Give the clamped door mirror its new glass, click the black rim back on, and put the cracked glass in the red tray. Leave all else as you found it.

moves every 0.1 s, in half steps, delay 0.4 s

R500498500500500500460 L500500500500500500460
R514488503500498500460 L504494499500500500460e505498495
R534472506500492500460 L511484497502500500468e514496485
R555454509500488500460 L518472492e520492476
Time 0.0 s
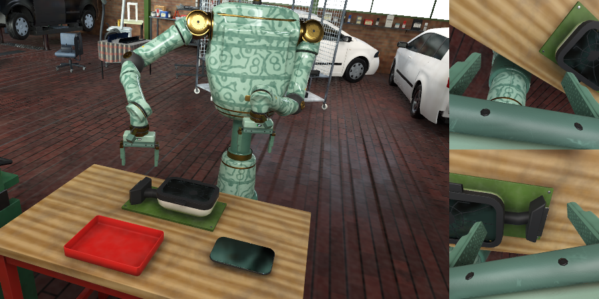C524 R431655548499600500400499493110e413573612 L540637559500600499400500493110e584603613

R571440511500484500500 L524464487504502501500e524488469
R579430513500482500500 L529458484506502501500e535480457
R581428514500482500500 L531452483506502499500e560466438
R583430514500482500500 L533450483506502499500e578450424
R585430513500482500500 L535448484506500499500e582438423
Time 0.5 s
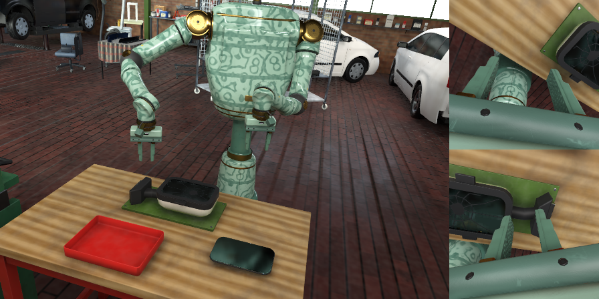C524 R439648549499600500401499487030e412571612 L542633558500600500400500493066e586602611

R585428513500482500500 L535448484508500502500e574432432
R585428513500482500500 L533448483508502502500e566428440
R583428514500480500500 L533448483508502502500e558426448
R583428514500480500500 L533448483508502502500e554426455
R583428514502482500500 L533448483506500501500e549424460
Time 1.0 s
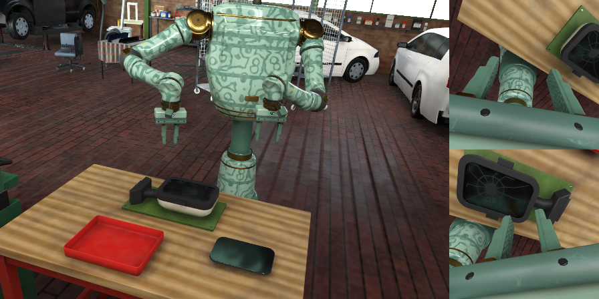C524 R460630553499600499404498471030e412569608 L550621553500600505400500494066e602592595

R585430514502482500500 L535450484506502499500e542428469
R585428514500482500500 L535448482506502499500e531436475
R583428514500480500500 L533448483508502502500e529438480
R581430514500482500500 L533448483508502502500e529440484
R583430514500482500500 L533448483506500499500
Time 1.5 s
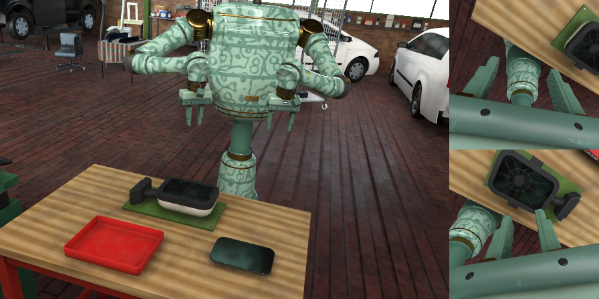C524 R482611556499600498411498455030e420568594 L559607549500599511400500496066e617573582

R583430514500482500500 L532450485506500499500
R583428514500482500500 L530452485506502501500e520446493
R581430514500482500500 L528456486504502501500e518450494
R579434515500482500500 L525462490504502499500
R567444512500484500500e572454468 L520472493
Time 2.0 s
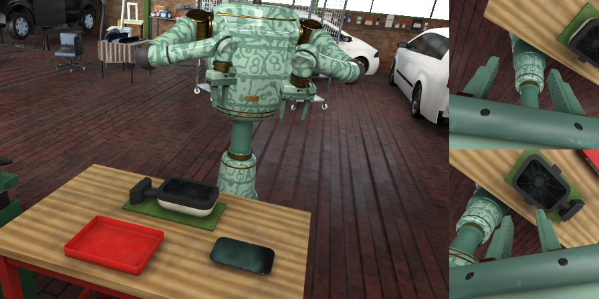C524 R504593560498600497420497441030e434558575 L568594544500599517400500497066e625557577

R549456510500488500500e552462480 L514478493502500500500
R527474507e527472490 L507486496502500500500e504482499
R510490502 Le502486499
L498498501
hold
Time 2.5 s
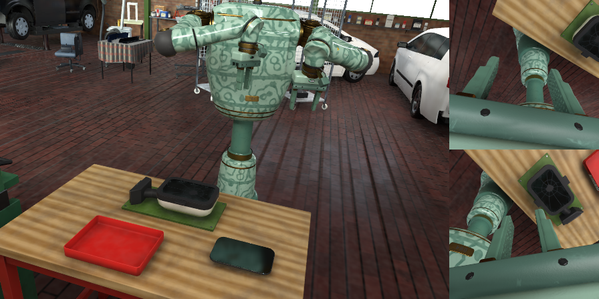C524 R524577563498600497430496429030e454542562 L575585541500598521400500498066e629546576

R500498502
hold
hold
R501498502
L500500502
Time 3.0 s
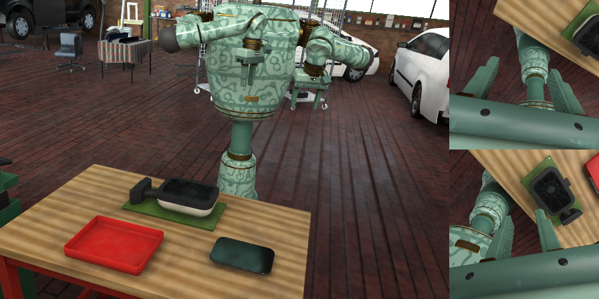C524 R526574563498600497431497428030e458539560 L575583541500598522400500498066e629543576

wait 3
R500502502
R500506502e496490501 L500506502e506494501
R500514502e492482500 L500512502e504492499
R500520500e492484500 L500520500e506496499
R500526500e494496501 L500526500e504506499
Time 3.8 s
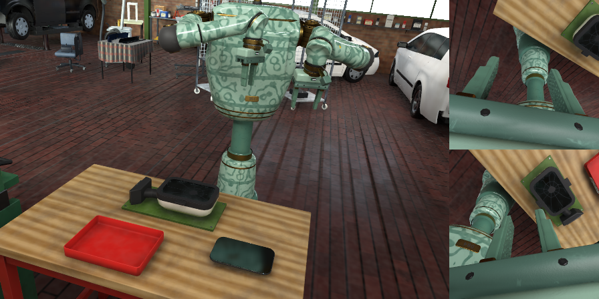C524 R526574563498600497431497428030e458538560 L575583541499598522400500498066e629543576

R500532500e494506501 L502532500e506514501
R498538500e494512501 L500538500e504518501
R498546501e496516501 L500546502e502522499
R500546502e496522501 L500546502e502530499
R500546502e498526501 L500546502e502534499
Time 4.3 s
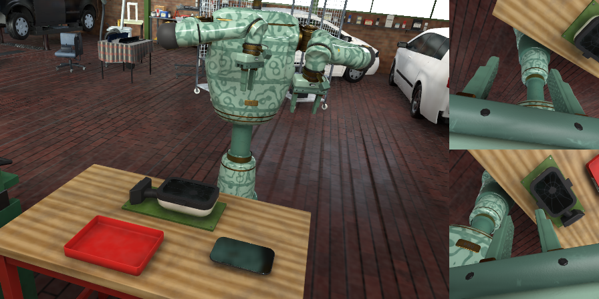C524 R526579563498600497431497428030e457536560 L575588541500598522400500498066e630543576

R500546500e498528501 L500546500e502536499
R500548500e500530500 L500546500e500536498
R500540500e500528500 L500540500e500532498
R500538502e500528500 L500540502e502532499
R500544502e500532500 L500544502e502538499
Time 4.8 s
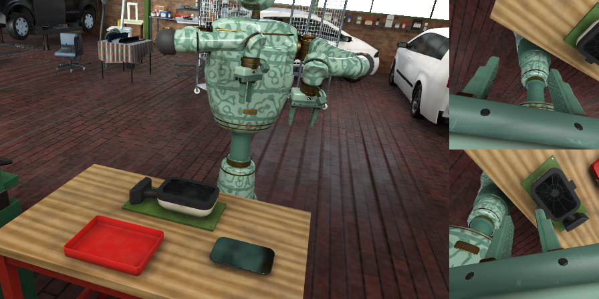C524 R526592563498600497431497428030e456541561 L575601541500598522400500498066e631550576

R500546502e500534500 L500546502e500540498
R500546500e500534500 L500546500e500538498
R500544500e500534498 L500546500e503538497
R500544502e500534498 L500544502e503538497
R500544502e500534498 L500542502e501540496
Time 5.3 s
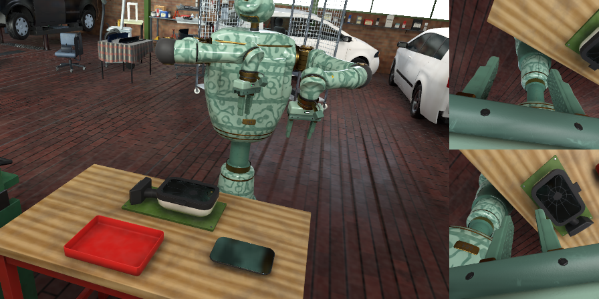C524 R526603563498600497431497428030e455549561 L575613541500598522400500498066e631559575

R500542500e500534498 L500542500e502536499
R500540500e500532498 L500542500e501534496
R500544502502500500500e500534498 L500544500e503538497
R500544502e501536496 L500544502e503542497
R500538500e501532496 L500538500e503536497
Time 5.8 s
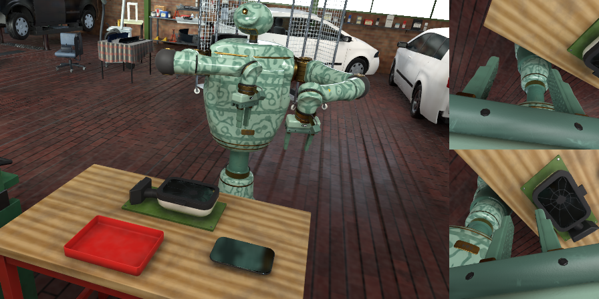C524 R526614563498600497431497428030e455558560 L575623541500598522400500498066e632569575

R500536500e500530498 L500536500e503532497
R500540502e501532496 L500538502e501534494
R500540502e501534496 L500540502e503538497
R500536500e501530496 L500536500e503532497
R500536500e501528496 L500536500e503532497
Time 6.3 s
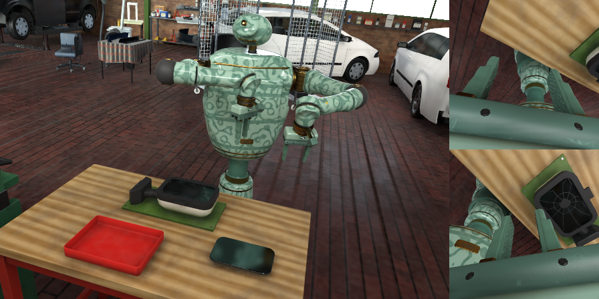C524 R526625563498600498431497428030e455567560 L575635541500598522400500498066e632579574

R500536502e501528496 L500534502e503532497
R500532500e501526496 L500532502e501530494
R500538500e501530496 L500538500e503534495
R500544502e501536494 L500544500e503538495
R500538502e501532494 L500538500e503534495
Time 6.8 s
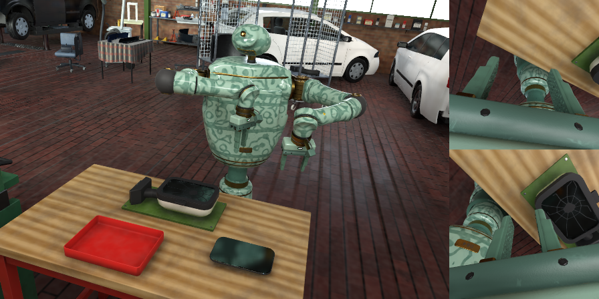C524 R526636563498600498431497428030e456575559 L575646541500598522400500498066e633588573

R500532500e501528496 L500534502e503532495
R500540502e501532494 L500540502e504538493
R500546500e502536492 L500544502e504540493
R500540500e502532492 L500540500e504536493
R500538500e501530494 L500538500e504534493
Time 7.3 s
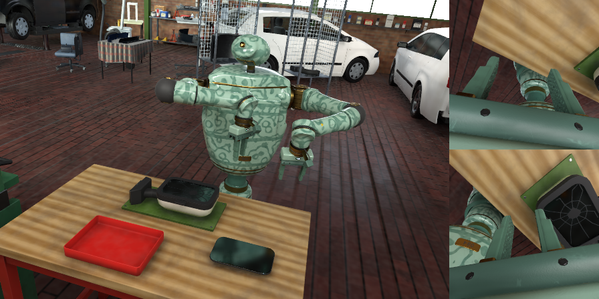C524 R526646563498600498431497428030e456583557 L575655541500598522400500498066e634597572

R500542502e502534492 L500542502e504538493
R500538502e502530492 L500538502e504534493
R500536500e501526494 L500536500e504530493
R500540502e504530493 L500540502e504534491
R500540502e504530493 L500540502e506538491
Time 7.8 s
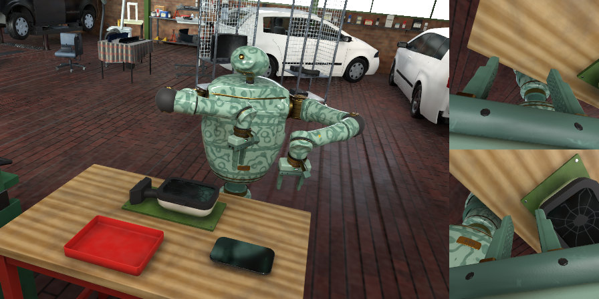C524 R526657563498600498431497428030e456591556 L575666541500598522400500498066e635606570

R500536502e504528493 L500536500e506534491
R500530502e503522495 L500530502e506526493
R500524502e503514497 L500522502e503518495
R500516502e502506499 L500514502e501510496
R500510502e502500500 L500510502e502504499
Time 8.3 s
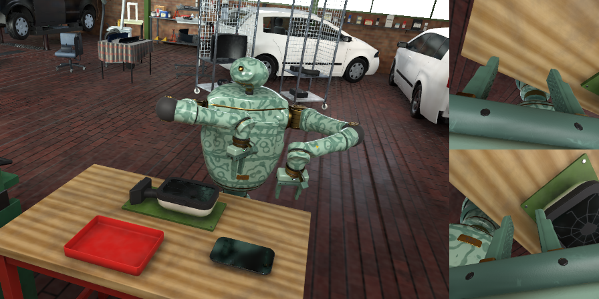C524 R526668563498600498431497428030e457599554 L575677541500598522400500498066e636615568

R500504502e503494503
Re501494502
L500498500
hold
hold
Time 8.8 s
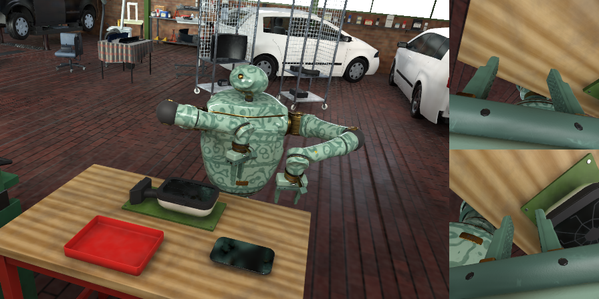C524 R526672563498600497431497428030e458602553 L575682541500598522400500498066e637619567

B500499499
B500493495
L500500502 B500483489
B500472482
B499463475
B499455469
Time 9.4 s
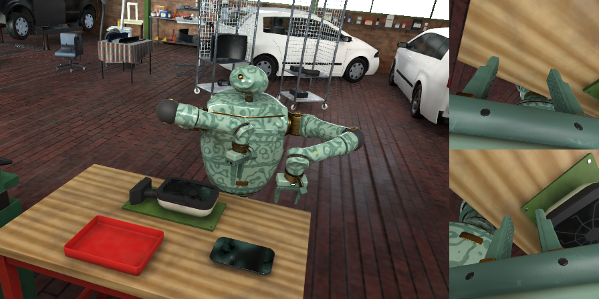C524 R526672563498600498431497428030e458601554 L575681541500598522400500498066e637619567

R498500501498500500500 B499448465
B498443462
B498440460
B498439459
B498440460
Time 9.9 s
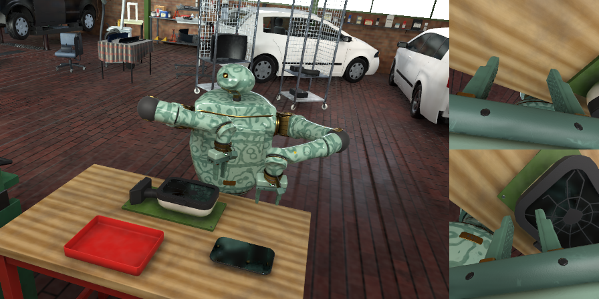C524 R505672563498600498426497433030e436601559 L552682538501598522400500505066e616619559

B498444462
B498450466
B499457471
B500465477
B500475483
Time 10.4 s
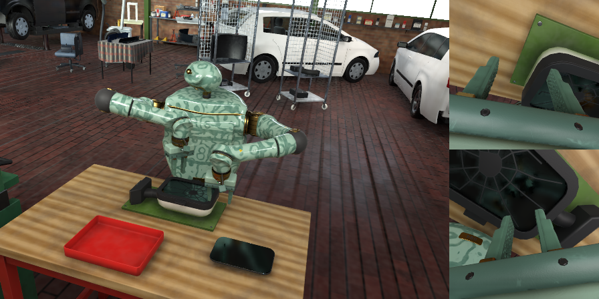C524 R462672568498600497417497445030e394601573 L505682536504598521402500519066e571619548

B500486490
hold
hold
hold
hold
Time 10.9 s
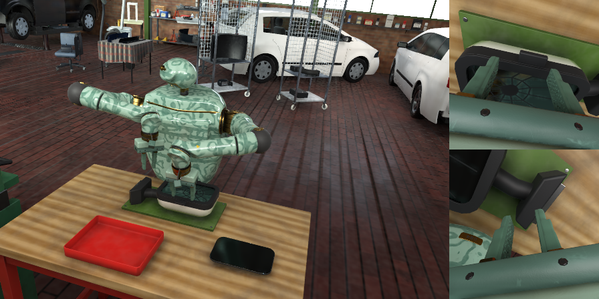C524 R434672575498600497412497453030e366601587 L473681539507598521404500529066e541619544

hold
hold
hold
hold
hold
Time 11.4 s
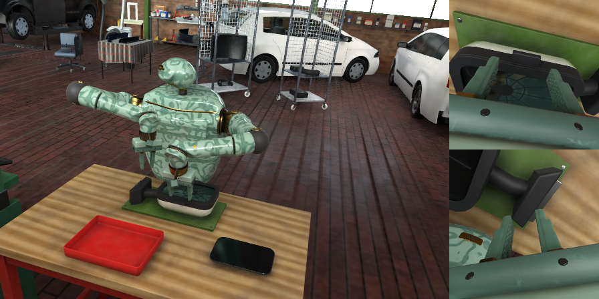C524 R433672575498600498411497454030e365601588 L472682539506598521404500530066e539619544

L500520502
L500542502
L500550502500500498500
L498542501
L497526503
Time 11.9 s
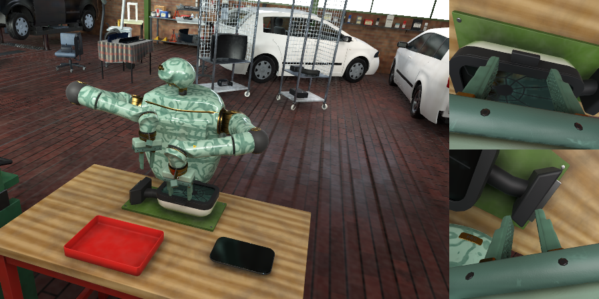C524 R433672576498600497411497454030e365601588 L472682539506598521404500530066e539619544

hold
hold
L502498500
L502498500500498500460
L500498500500500500460
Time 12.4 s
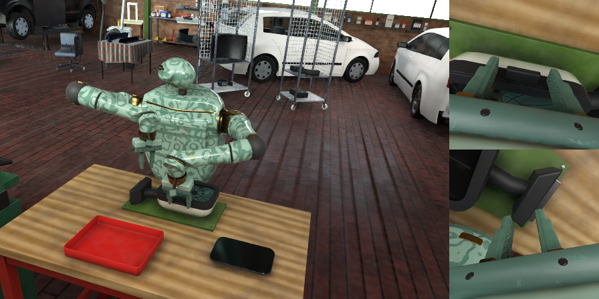C524 R433672576498600497411497454030e365601588 L472692539507598521404501530066e538626543

L500500502500500500460
L500500502500500500490
L500496502500500500490
L500490502500500500490
L500486502
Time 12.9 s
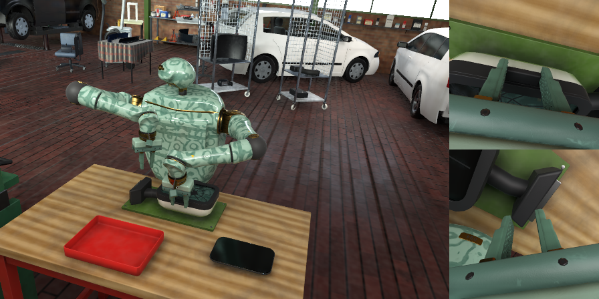C524 R433672576498600497411497454030e365601588 L472692539507598521404501529043e538626543

L500480502
L500480502
L500478500
L500474500
L502468500
L502472500
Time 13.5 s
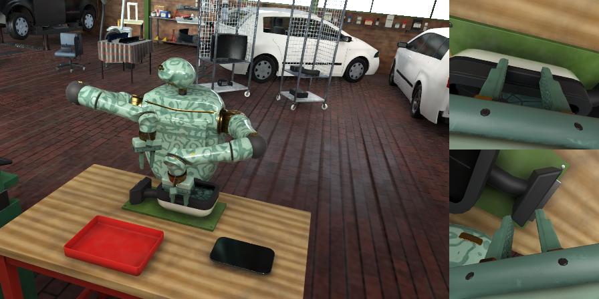C524 R433672576498600497411497454030e365601588 L472689539507598521404501529043e538624543

hold
L500496502
hold
hold
hold
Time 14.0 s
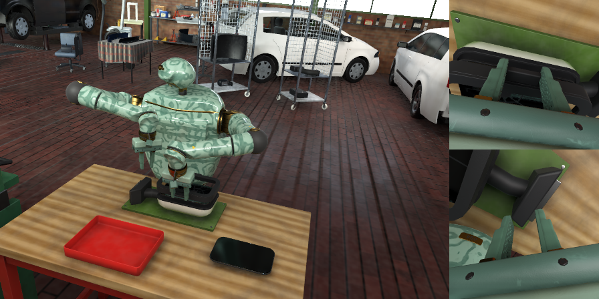C524 R433672576498600497411497454030e365601588 L472683539507598521404501529043e538620544

L529500493
L558500483
L587498474500500500500
L602498471
L608498469
L610498469
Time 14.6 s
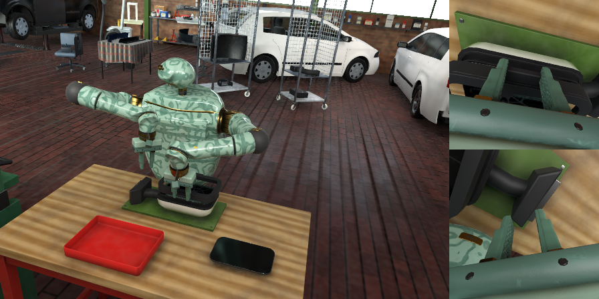C524 R432672576498600497411497454030e365601588 L475683538507598521404501529043e540620544

L611498467
L611498467499500498500
L611498467
L611500467
L611500467
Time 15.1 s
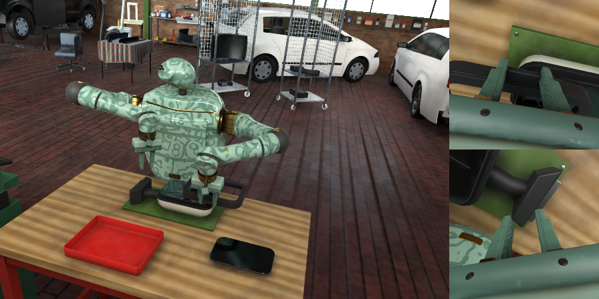C524 R433672576498600497411497454030e365601588 L502683530507598521404500529043e560621552

L608504469
L595526474
L575552479
L545574486498500500500
L520584495
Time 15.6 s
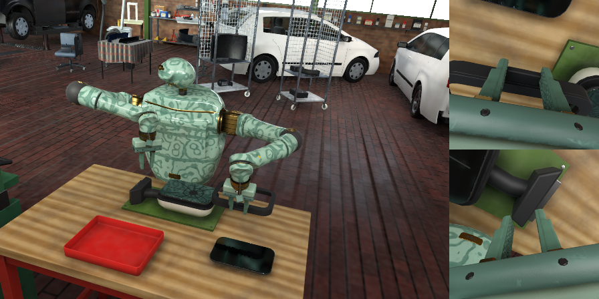C524 R433672576498600497411497454030e365601588 L530683521507598520404501529043e575624562

L504582499
L498570500
L498548500
L500530502
L500520502
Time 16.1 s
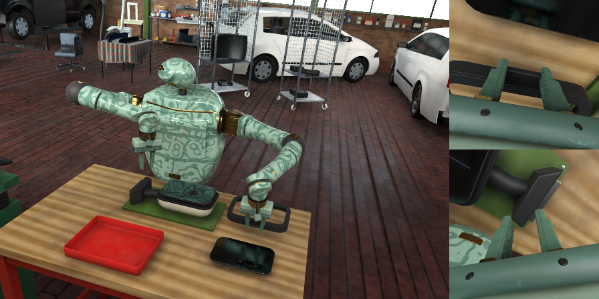C524 R433672576498600497411497454030e365601588 L544697517507598520404501529043e580631567

L500516502
hold
L500502500
hold
hold
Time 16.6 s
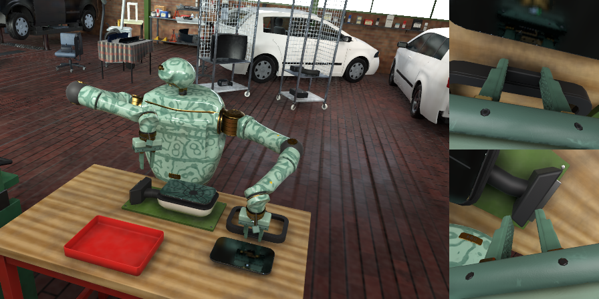C524 R433672576498600497411497454030e365601588 L544710517507598519404501529043e579636565

L500500500498500500523
hold
hold
hold
L500494502
R504502499500494500500 L500474502
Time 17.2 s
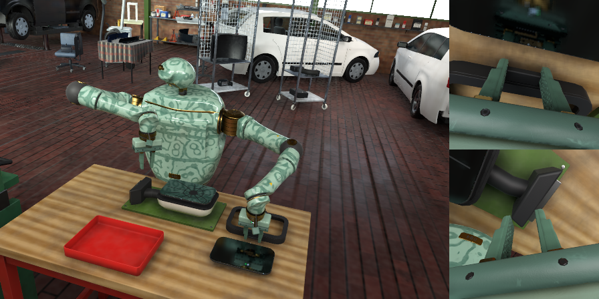C524 R433672576498600497411497454030e365601588 L544710517507598520404501529058e578636565

R509506498500488500500 L497452503500504500464
R511510498500482500500 L486442515498522501500
R513512497500478502500 L473444528495542503500
R515514496498474501500 L464454539495558505500
R520516495498472500500 L461466542496564507500
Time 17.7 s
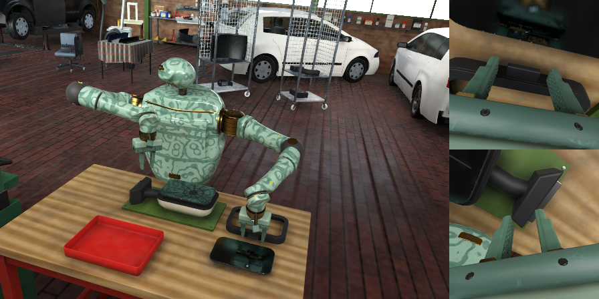C524 R433673575498600497413497451030e365601588 L544707517507598519404501529066e579636566

R520518495500470500500 L459472543496564507500
R520518495500468502500 L459474543496564507500
R520516493500468502500 L457474543494564507500
R520516493500468500500 L457474543494564507500
R520518493498468500500 L457474543496562507500
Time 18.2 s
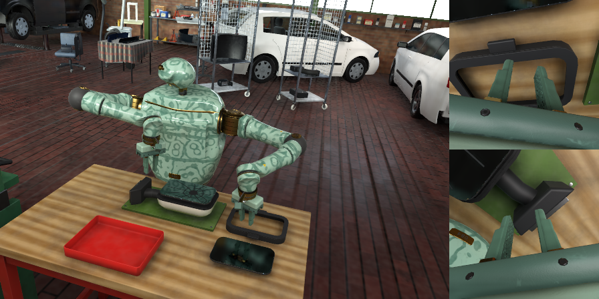C524 R437677574498600496425496434030e368606584 L536695526509599511426500567030e582632569

R520518495498468501500 L457474543496562507500
R519516496500470502500 L457474543496564507500
R517514496500474500500 L456476545494564507500
R514512495500478500500 L451480548496560507500
R511510497498482500500 L451486550496554507500
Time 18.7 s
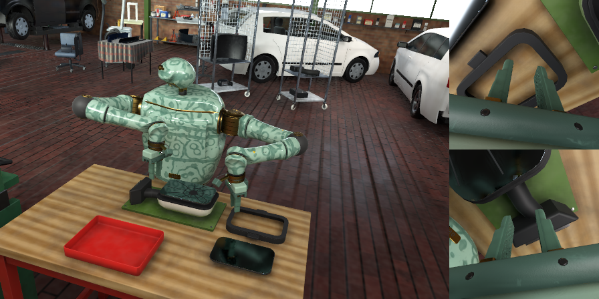C524 R442681572498600495448495415030e373612579 L524689537507600501475501597030e584631572

R509508498498486500500e503520495 L459500543497534505500
R506506499500490500500 L469510534500514502500
R504502499500494500500 L483510519
L494504509
hold
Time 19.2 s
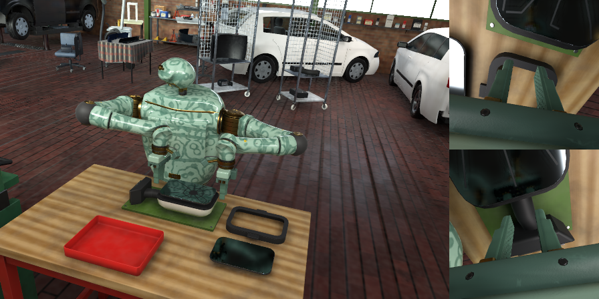C524 R446685571498600494467494406030e377617576 L513684549500600494527506596030e583631571

hold
hold
hold
R498500500 L500500500
L499500498
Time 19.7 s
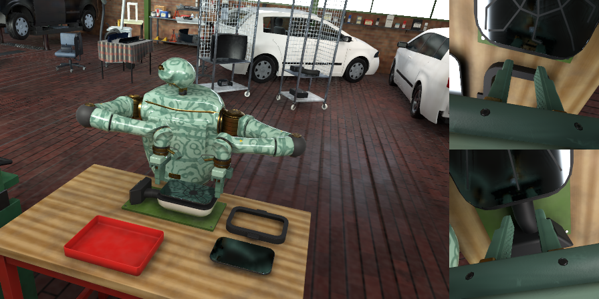C524 R447686570498600494471494405030e377619576 L509686552499600494530506595030e581632568

hold
L500498500
hold
hold
R502516500 L500518502
R504530499502498499500 L497534503
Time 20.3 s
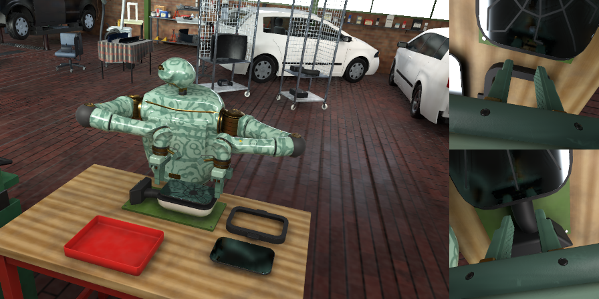C524 R447686570498600494470494405030e377619576 L509686552499600494530505595030e581632568

R511528498 L491530504
R515514497 L485514504
R517504496 L482504506
R517500496 L482500508
R513500499
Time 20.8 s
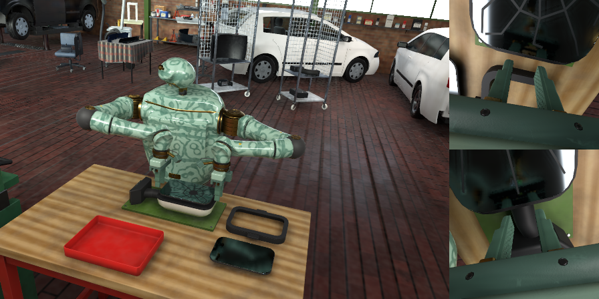C524 R447689570498600495471495404030e377622575 L509689552499600495530505595030e581633568

hold
R513494497 L488494505501500504500
R513490497 L486490505
R513484497 L486484505
R513480497 L486482505
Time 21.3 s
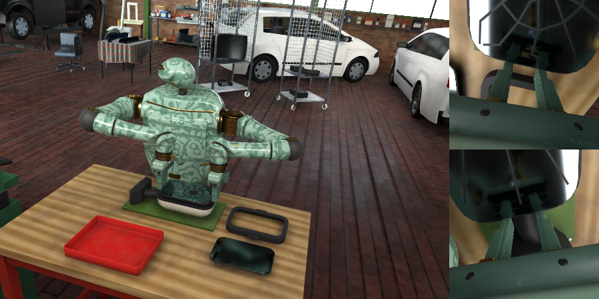C524 R450691569497600496471495405031e380623574 L507691553501600494529506595030e578634565

R513478497 L486480505
R513478497 L488478505
R513482499 L488484507
hold
hold
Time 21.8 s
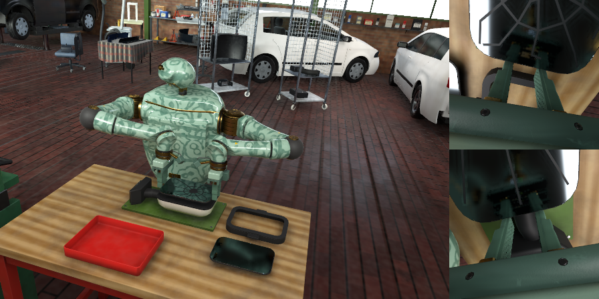C524 R450688569496600496471495405031e381621574 L507688552501600494529506595030e578633565

hold
R498484483 L473484491
R482474465 L457474473e468482470
R462478443 L438478452503500505500
R449488430e451524517 L422490438
R441494422 L416496432
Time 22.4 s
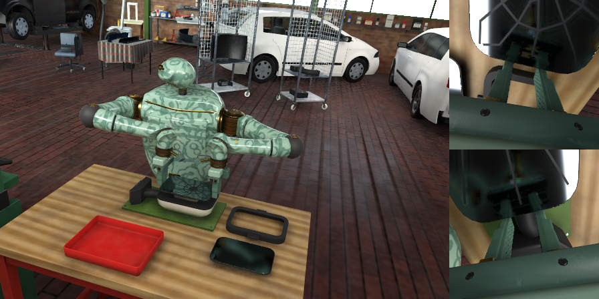C524 R450686569496600496471495405031e381619575 L507686553501600494529506595030e578632565

R439494419 L414496430
R441494422 L416496432
R441494422499500496500 L416496432501500506500
R441498422 L414498430
R441502422499500496500 L414502430
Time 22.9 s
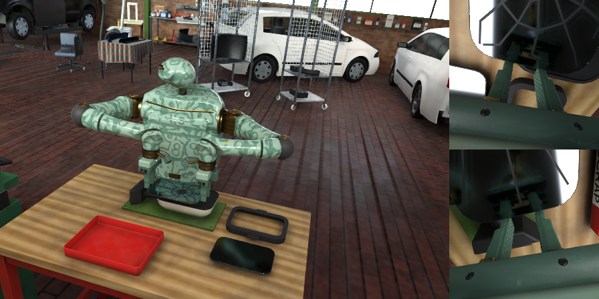C524 R437683555497600496471496404031e370621579 L494683539502600495529504596030e565629554

R442510424 L416510432
R444518425 L417518435
R444526427 L419526435501500506500
R446530427 L419532437
R448532428 L421534437499500506500
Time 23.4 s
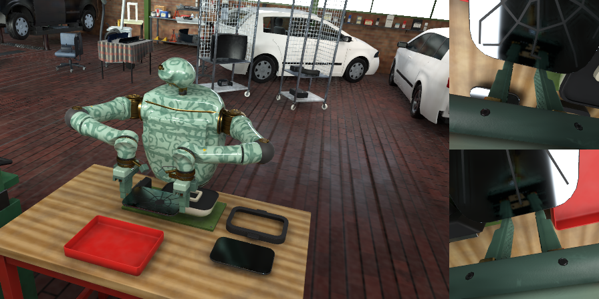C524 R420683537497600497472496404031e363626582 L477684521502600495528504596030e544630544

R451532430497498495500 L422532440
R462526443 L434526451
R475518459 L448518467
R493506478 L466508486
hold
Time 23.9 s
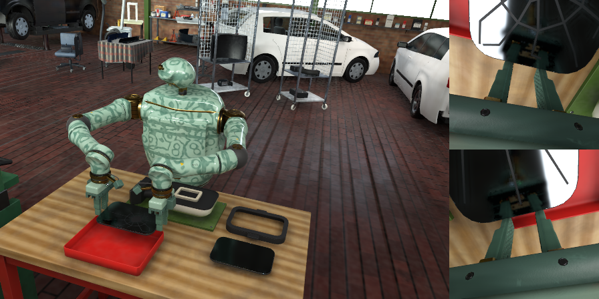C524 R400691516497600497472497404030e366634580 L458691500502600496528504596030e519637541

R513494497499500498500
hold
hold
R515514499497500495500 L488512505
R516532502 L488530507
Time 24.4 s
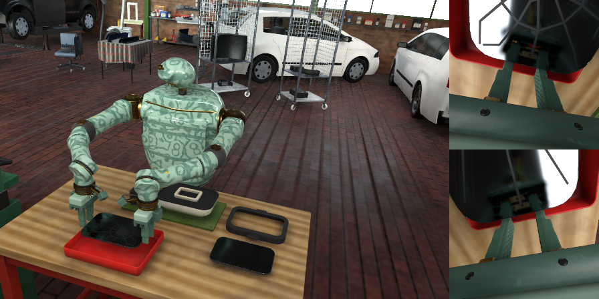C524 R392696508498600497472496404031e371638578 L449696492501600495527504596030e502639544

R516542502497500495500 L488540507499502504500
R516540502 L488538507
R516530502497500495500 L488530507
R516520502 L488522507
R515514499 L488514507
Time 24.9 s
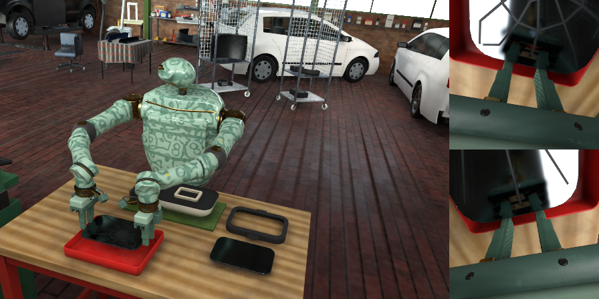C524 R392699508497600497472496404031e371640578 L450699492501600495528505596030e502641544

R515510499 L488510507
R515504499
hold
hold
hold
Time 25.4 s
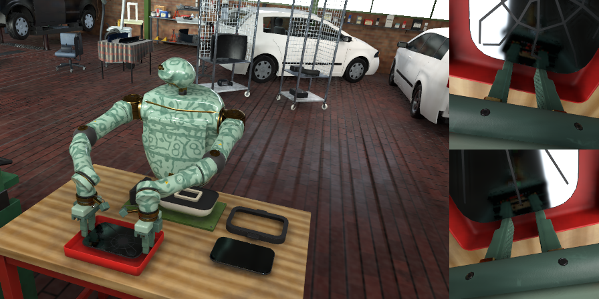C524 R392708508497600496472495404031e371644579 L450707492501600494528506596030e502645545

R508496500 L493498504
R504496501 L497498503
R500496502 L501498502
R495494503 L506494501
R495476503 L506474499
R500454502 L506452499
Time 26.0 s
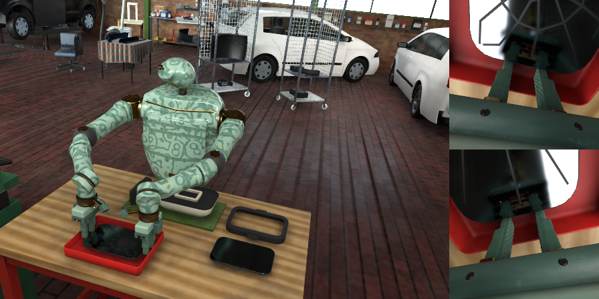C524 R392708508498600495472495404031e371645579 L450708492501600494528506596030e502646545

R506442501 L508442502
R516446504 L522446503498500500500
R544466507498500501500 L552466505e571480486
R576486508 L583486508498498501500e606490489
R597500509498498501500 L602500512498498501500
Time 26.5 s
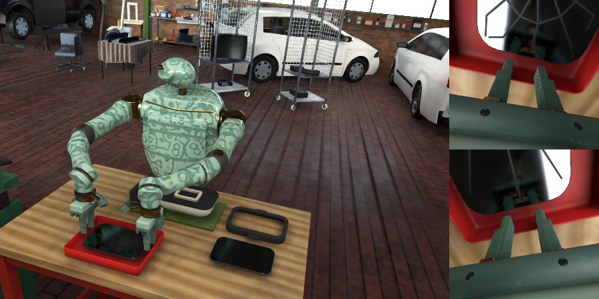C524 R392702509499600495472495404030e369643579 L451702492499600494528506596030e505644544

R603500509496496501500 L608502512496498501500
R602502510496498501500 L608502514496498501500
R602502510496498501500e552492480 L608502514498498501500
R602504510496498501500 L608504512498498501500
R600502510496498501500 L608504512498498501500
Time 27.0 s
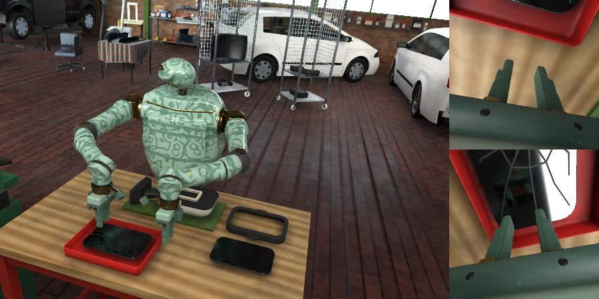C524 R408697510498600493473493404030e373639577 L469697494499600491527509596030e525640542

R597502509496498501500 L604502513498498501500
R590500510496498501500 L596500513498498501500
R572502507 L576500510498498500500
R548502506498498500500 L554500507498498500500
R524500504 L528500503
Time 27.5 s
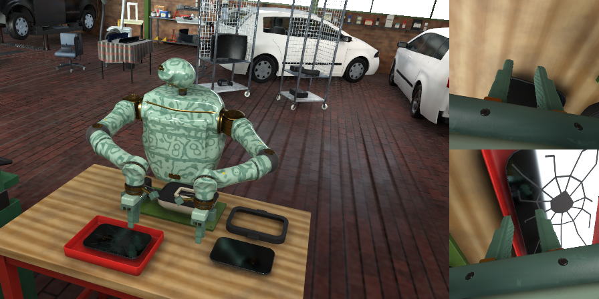C524 R435698512497599489475489404030e386638572 L496697496497599488525513596030e552641548

L508500502
hold
hold
hold
B499504499
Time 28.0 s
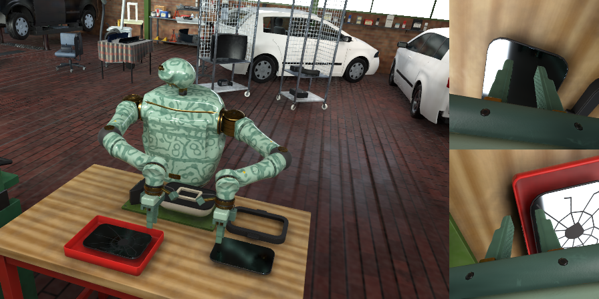C524 R448698513497599487476487404030e398639570 L511698498497599486524515596030e566641555

B499512498
B498521497
R506500499500500502500 B496530497
B495537496
R501498502 B495543495
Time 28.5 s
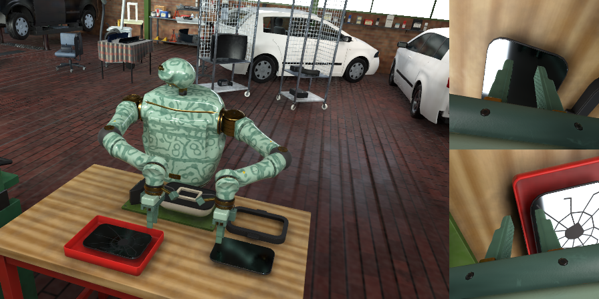C524 R449698513497599487476487404030e399639570 L511698498497599486524514596030e567641555

B495547494
B494550493
B494552493
B494552494
B494550494
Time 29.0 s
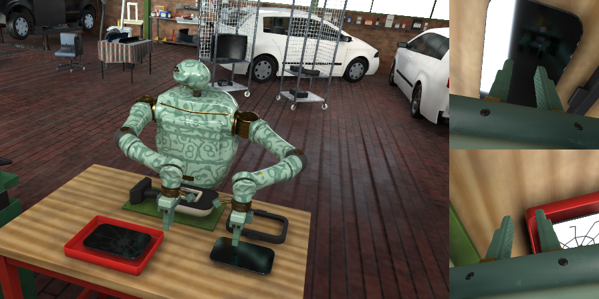C524 R465698511496599487475486404030e414638569 L527698495497599486525514596030e581641552

B494546494
B495542495
B496535496
B497528497
B498520497
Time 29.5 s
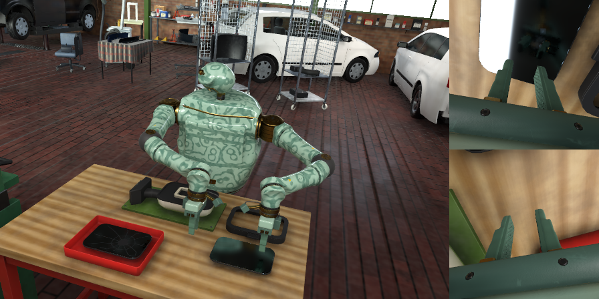C524 R489698508496599487472487405030e438638567 L550698490496599486528514595030e605641546

B499511498
hold
hold
hold
hold
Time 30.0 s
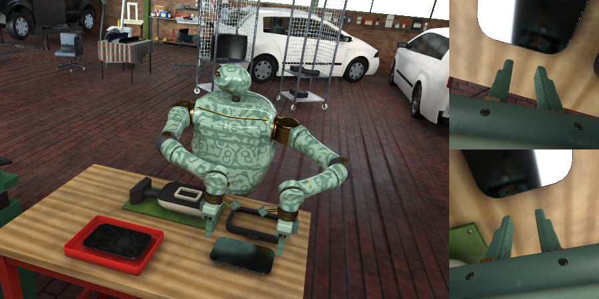C524 R502698506496599487471487405030e454638565 L563698487496599486529514595030e621641542

hold
R499514496 L499514496
R498528489 L498530489
R499538485 L499540487
R500536484 L499538485
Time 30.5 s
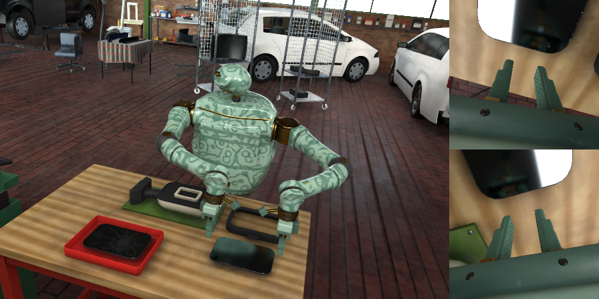C524 R502698506496599487471487405030e455638565 L563698487496599486529514595030e622641541

R501534486 L499534487
R501530486 L496532491
R507520489 L491520496
R514508493 L485508501
R517502496 L484500506
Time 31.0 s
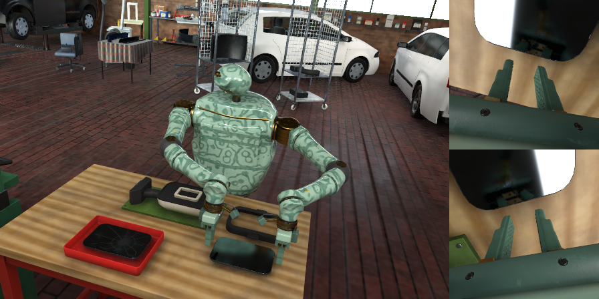C524 R502706502496599488471487405030e459643565 L563706484496599487529514595030e619645541

R517500496 L484500506
L486500505
R515496499 L485496504
R515482499 L485482504
R515464499 L484464506
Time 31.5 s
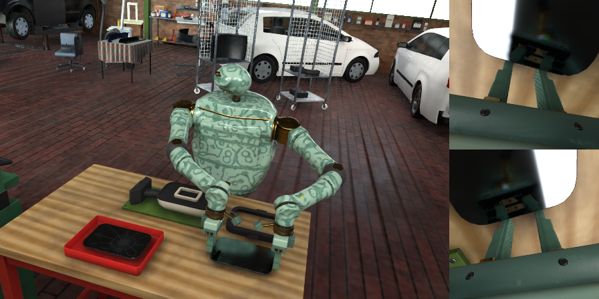C524 R503710500495599488471487405031e465646566 L561710483496599486529514595030e617647540

R514452501 L486454507
R514456501 L484456508
R514472501 L484472506
hold
hold
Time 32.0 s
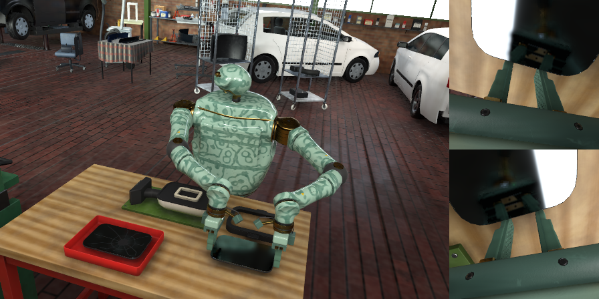C524 R504706500494599488471486405031e466644565 L561706483498599486528514595030e616646539

R514494501
R514490503 L484492508
R504476515 L474476521
R493458529 L463456534
R481438543e427460503 L451438548
R475428552 L445428557
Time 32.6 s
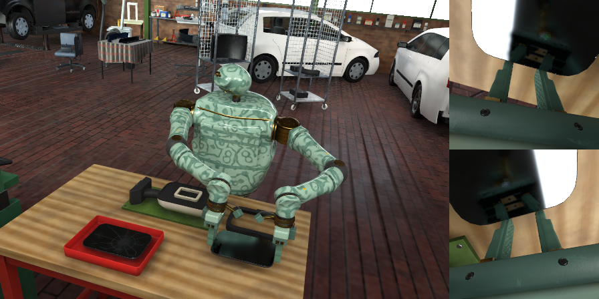C524 R503702500494599488471486405031e465641565 L561701483498599486528514595030e617644539

R469430558 L441430564503502505500
R466438564 L437440571
R460456571 L432458578
R457474576 L426474583
R454488579 L424488584
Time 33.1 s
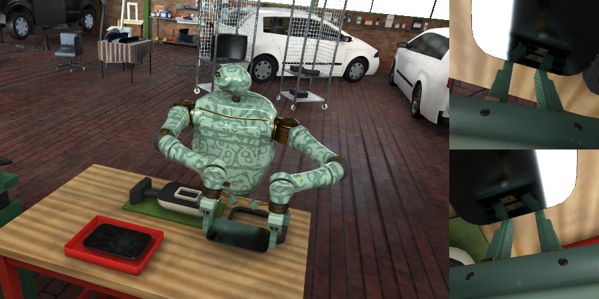C524 R497691507493599487471485405031e450634566 L555691491499599485528515595030e617638538

R454492579 L423494586
R453494581 L425496589
R453496581 L425494589
R454496579 L425494587
R454494579501500494500 L425496587502504507500
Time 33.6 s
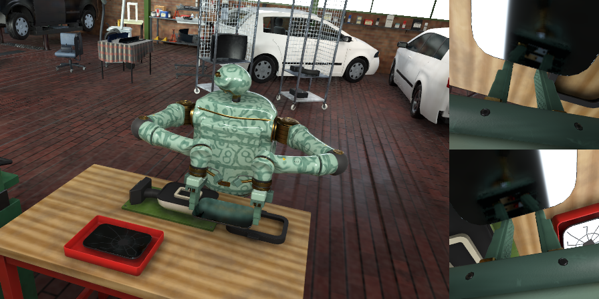C524 R484682525494599486471485405030e428627574 L541682508499599485528514595030e612632535

R454494579 L425496587
R454496579 L425496587
R454498579501500494500 L425494587
R454498577 L428496585
R463500567 L434498577
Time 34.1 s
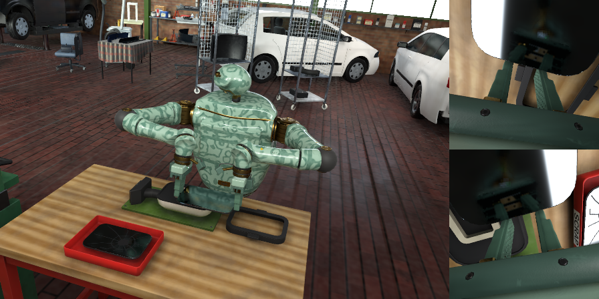C524 R468682545494599487471485405030e409625588 L525682528499599486529514595030e599627531

R472504555 L446504563
R490514535 L461514542
R503524515 L473522524
R511518505 L483516512
hold
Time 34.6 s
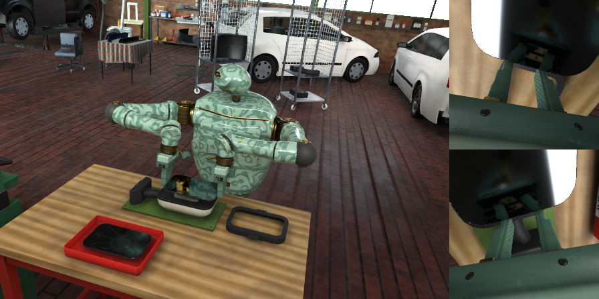C524 R454682563494599487471486405030e395626609 L512682546499599486529514595030e579622530

hold
hold
hold
hold
R516504500498500493500 L488502507
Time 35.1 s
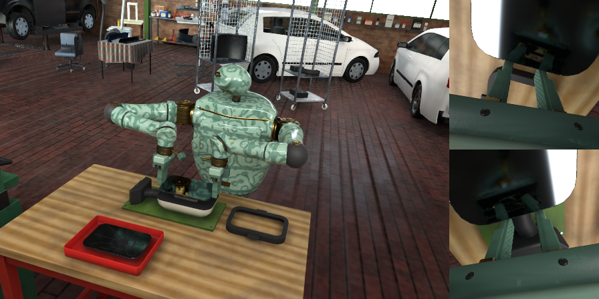C524 R449686569494599487471486405030e392629615 L507686552499599486529514595030e573624530

R518510502 L488506507499504506500
R518510502 L487508509
R516506500 L488506507
R516504500 L488504507
R516504500 L488502507
R515504499 L486500509
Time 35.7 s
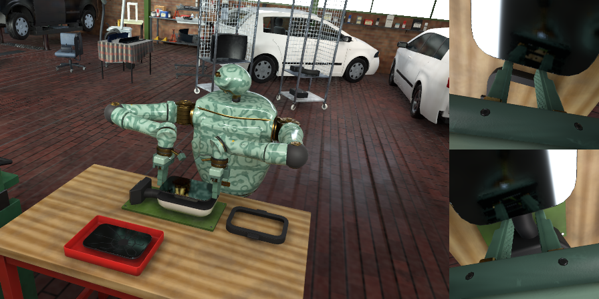C524 R449687570494599487471486405030e392629615 L507688552499599486529514595030e573625530

R515502499 L486500509
hold
L488498507
hold
hold
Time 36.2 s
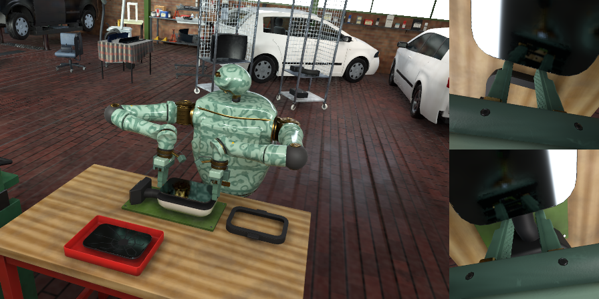C524 R449689570494599487471486405030e392631615 L507689552499599485529515594030e573626530

R516500500 L488498507
R516504500 L488502507
R516504500 L488504507
R515504499 L488502507
R510500502 L492498506
R505498503 L499496504
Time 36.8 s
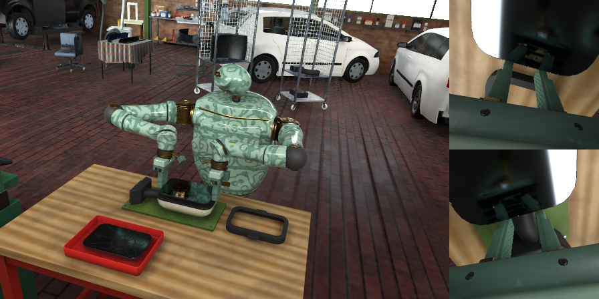C524 R449690570494599487471486405030e392631615 L507690552499599485529515594030e573627530

R499498506499500496500 L503496503
R494496507 L512496501501500502500
R490492506 L529486493502488500500
R491486504 L543476486504472499536
R491480504 L552480473507456498500e551478502
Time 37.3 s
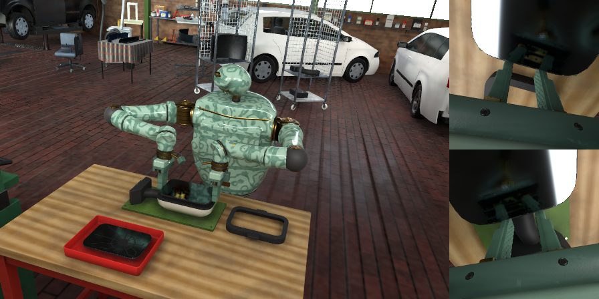C524 R449691570495599487471486405030e392632616 L507691553497599485530515594030e573628530

R491476504 L557494462510444494500e553490503
R491472504501500496500 L555510454510438492500e553496503
R490468506504500491470 L550520448510436492500
R492464508508498485500 L548522448510436494500
R495464511509498482500 L547524450510436494500
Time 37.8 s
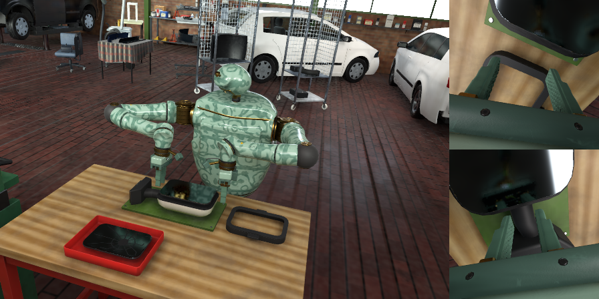C524 R447688571496599486470486406030e390631619 L516687549501599489507511599066e582624530

R500466510509498480500 L545524449510436494500
R500470510511498480500 L543524449510436492500
R500476508511498482500 L543524449510436492500
R502478509508498483500 L545524451510438494500
R502480507508498485500 L542524453510440494500
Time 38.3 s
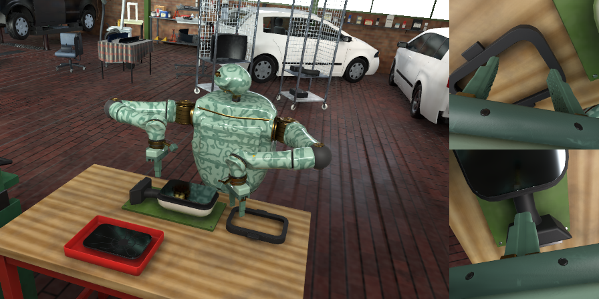C524 R445679573508599491470494405000e389628626 L529693535509600502452503587066e595624531

R501484506505498487500 L539522456508444494500
R501488504504498491500 L531518464505454495500
R501490504503500495500 L521512474505468497500
L511504488502484499500
R500498500500500498500
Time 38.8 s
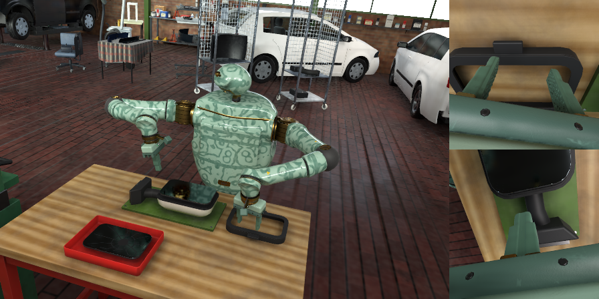C524 R445673575523597499472506404000e388627631 L540699522509598517412500548066e602626532

L500498500
hold
L500502500
L500518502
L500536502
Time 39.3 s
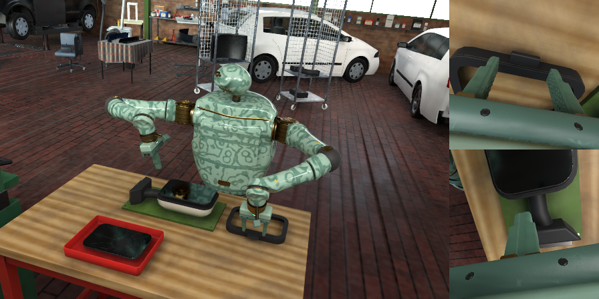C524 R445672575527596501473509404000e388627632 L544702518508597521404501529066e604628533

L500542500
L500536500500500502500
L500522500
hold
hold
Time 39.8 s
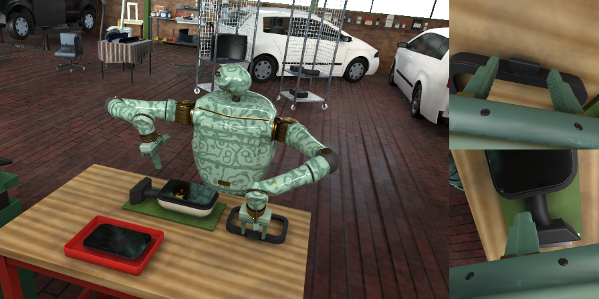C524 R445672575527596501473509404000e388627632 L544707518508597521405501530066e604630533

hold
L500498502500500500460
L500498502500500500460
L500500502500500500460
L500500500500500500490
L502486500500500500490
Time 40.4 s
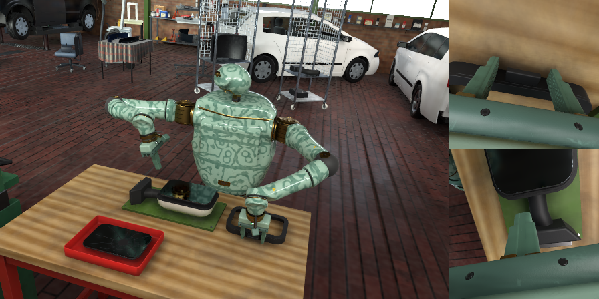C524 R445672575527596501473509404000e388627632 L544711517507598521405500530066e603633532

L502462500500500500490
L500434500
L500410502
L491402504
L473404510
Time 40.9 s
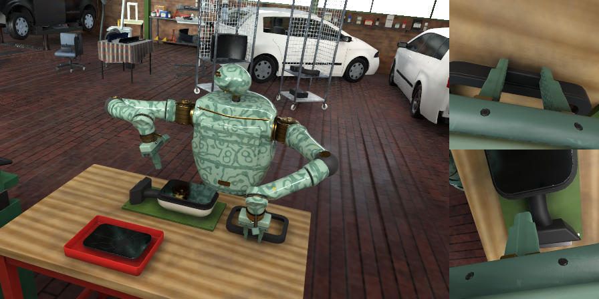C524 R445672575527596501473509404000e388627632 L544710517507597521405500530043e603633532

R505500503 L447426516
R513502505 L422456524
R523504506 L406482531
R534504506 L400494531
R539504509 L400498531
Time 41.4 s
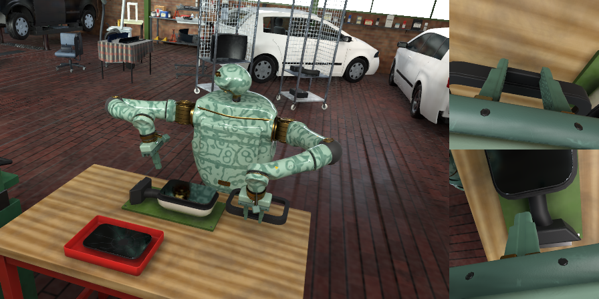C524 R446672575527596501473509404000e388627632 L540686519507598521404500530043e604620533

R547504511 L400498531
R551506512 L400498531
R553506511 L400500531
R553506511 L400500531
R552506513 L400500531
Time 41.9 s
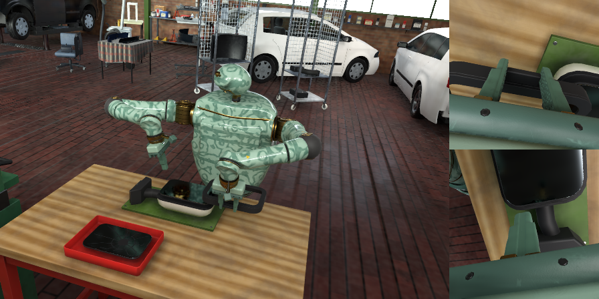C524 R453673577527596501473509404000e388627628 L516683526508597521404501530043e583616531

R549506512 L402498530
R547506511 L405498528
R542506506 L413504526e418530534
R534504502500500500500 L431510520e436542528
R527502498 L458520512e461544517
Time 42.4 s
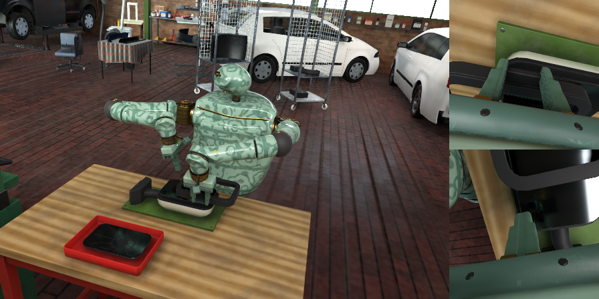C524 R467675580527596501473509404000e391626618 L489683534508597521404501530043e558617534

R523502499 L482528506e482538506
R515500499 L496526501
L500514500
hold
hold
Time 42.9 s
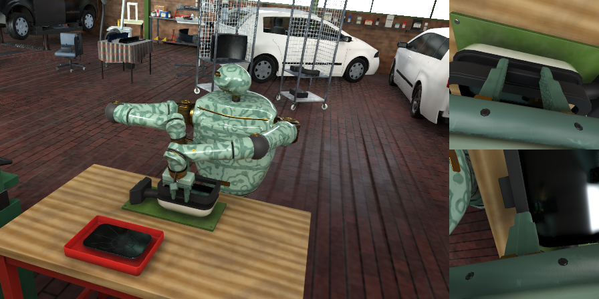C524 R476676580527596501473509404000e395626609 L472685539507598521405501530043e539624542

R502500500
hold
R504502501
R518510500500502500500 L500502500500498500500
R535518500 L502506500
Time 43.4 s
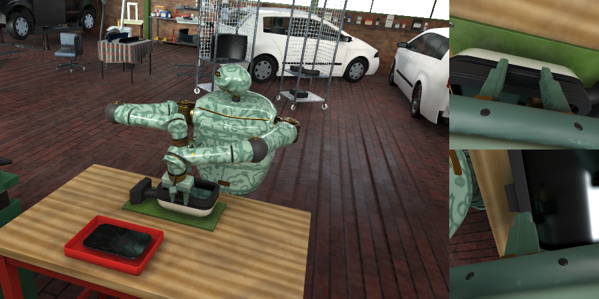C524 R477676580527596501473509404000e396626607 L472688539507598521405500530043e539628542

R538524497 L502508500
R532526493 L502506500
R522524495 L500506502
R513522497 L500506502500500498500
R506518499 L501506502
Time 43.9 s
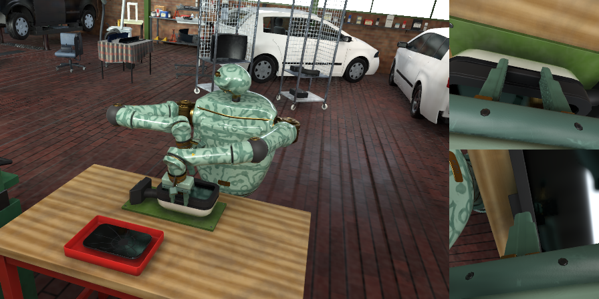C524 R482679580527596501472509404000e398626603 L472689539507598520404501529043e539628541

R502514500 L501504502
R500510502 L502504500
R500508502 L500504500
R500506502 L500506500
R500508502 L500508500
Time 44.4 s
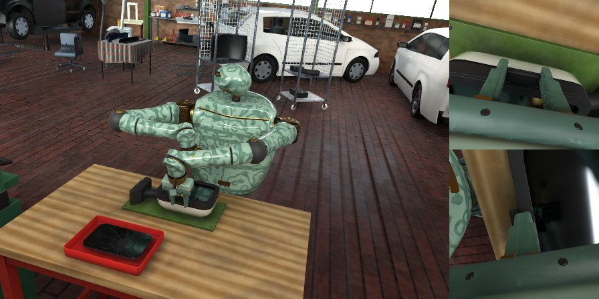C524 R486685579527596501472509404000e402630597 L472691539508598521404501529043e538629542

R500510502
R500512500 L502510500
hold
hold
R500502502 L502504500
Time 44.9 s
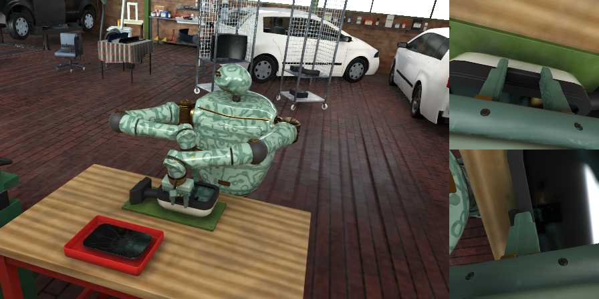C524 R486686579527596500472508404000e401632597 L472692539507598521404501529043e538630542

R500494502 L502500500
R501484502 L502498500
R501476502 L502496500
R502482500
R500490500
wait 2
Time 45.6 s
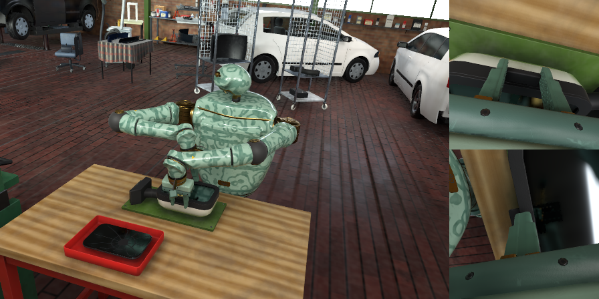C524 R486685579527596501472509404000e402631597 L472692539507598521404501529043e539630541

L502498500498500500523
R500496502 L502494500
R485478504 L502472500
R465456508500500500540 L504446501500500498540
R438442508500502500540 L524424495500500500540
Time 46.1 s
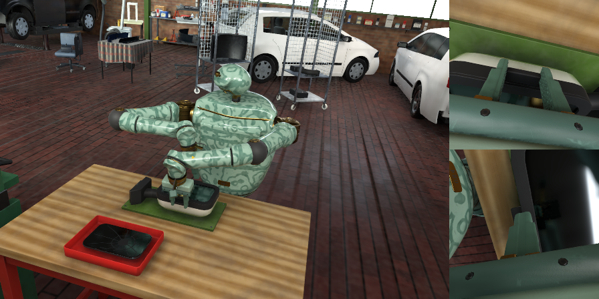C524 R486683579527596501472509404000e402629597 L472692539507598521404501529043e539630541

R419440503500500500540 L550418488500500500514
R410444499500500500540 L571424478
R410450499500500500540 L577436478
R424460498502500500532 L566452481
R447470499 L548466489
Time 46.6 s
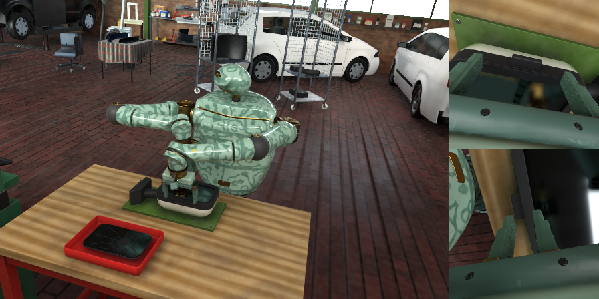C524 R479675580527596501472509404039e397624605 L473682539507598520404501529106e541623540

R471486499500500502500 L526482494
R490496500
hold
hold
hold
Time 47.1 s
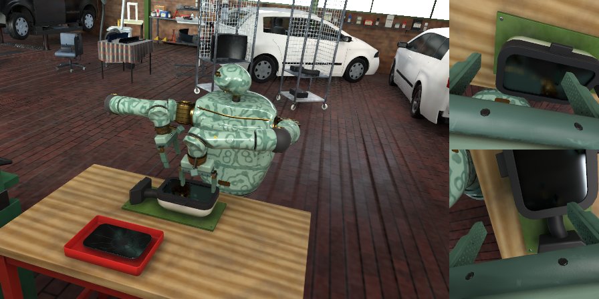C524 R459663580528596501472509404110e389622625 L490667534507598520404501529110e558613535

hold
hold
hold
hold
hold
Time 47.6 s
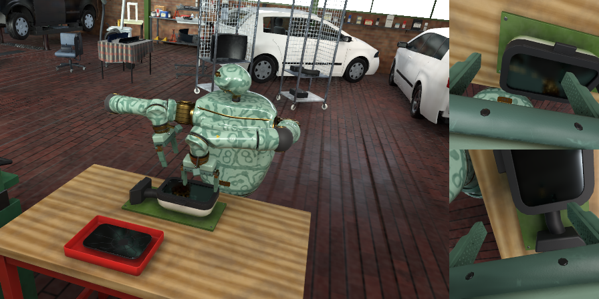C524 R457663580527596500472508404110e389622626 L491666533507598520404501529110e559612535

hold
hold
hold
hold
hold
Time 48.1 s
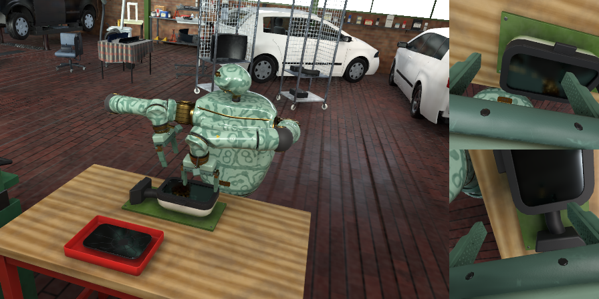C524 R457663580527596500472508404110e389622626 L491666533507598520404501529110e558612535

done
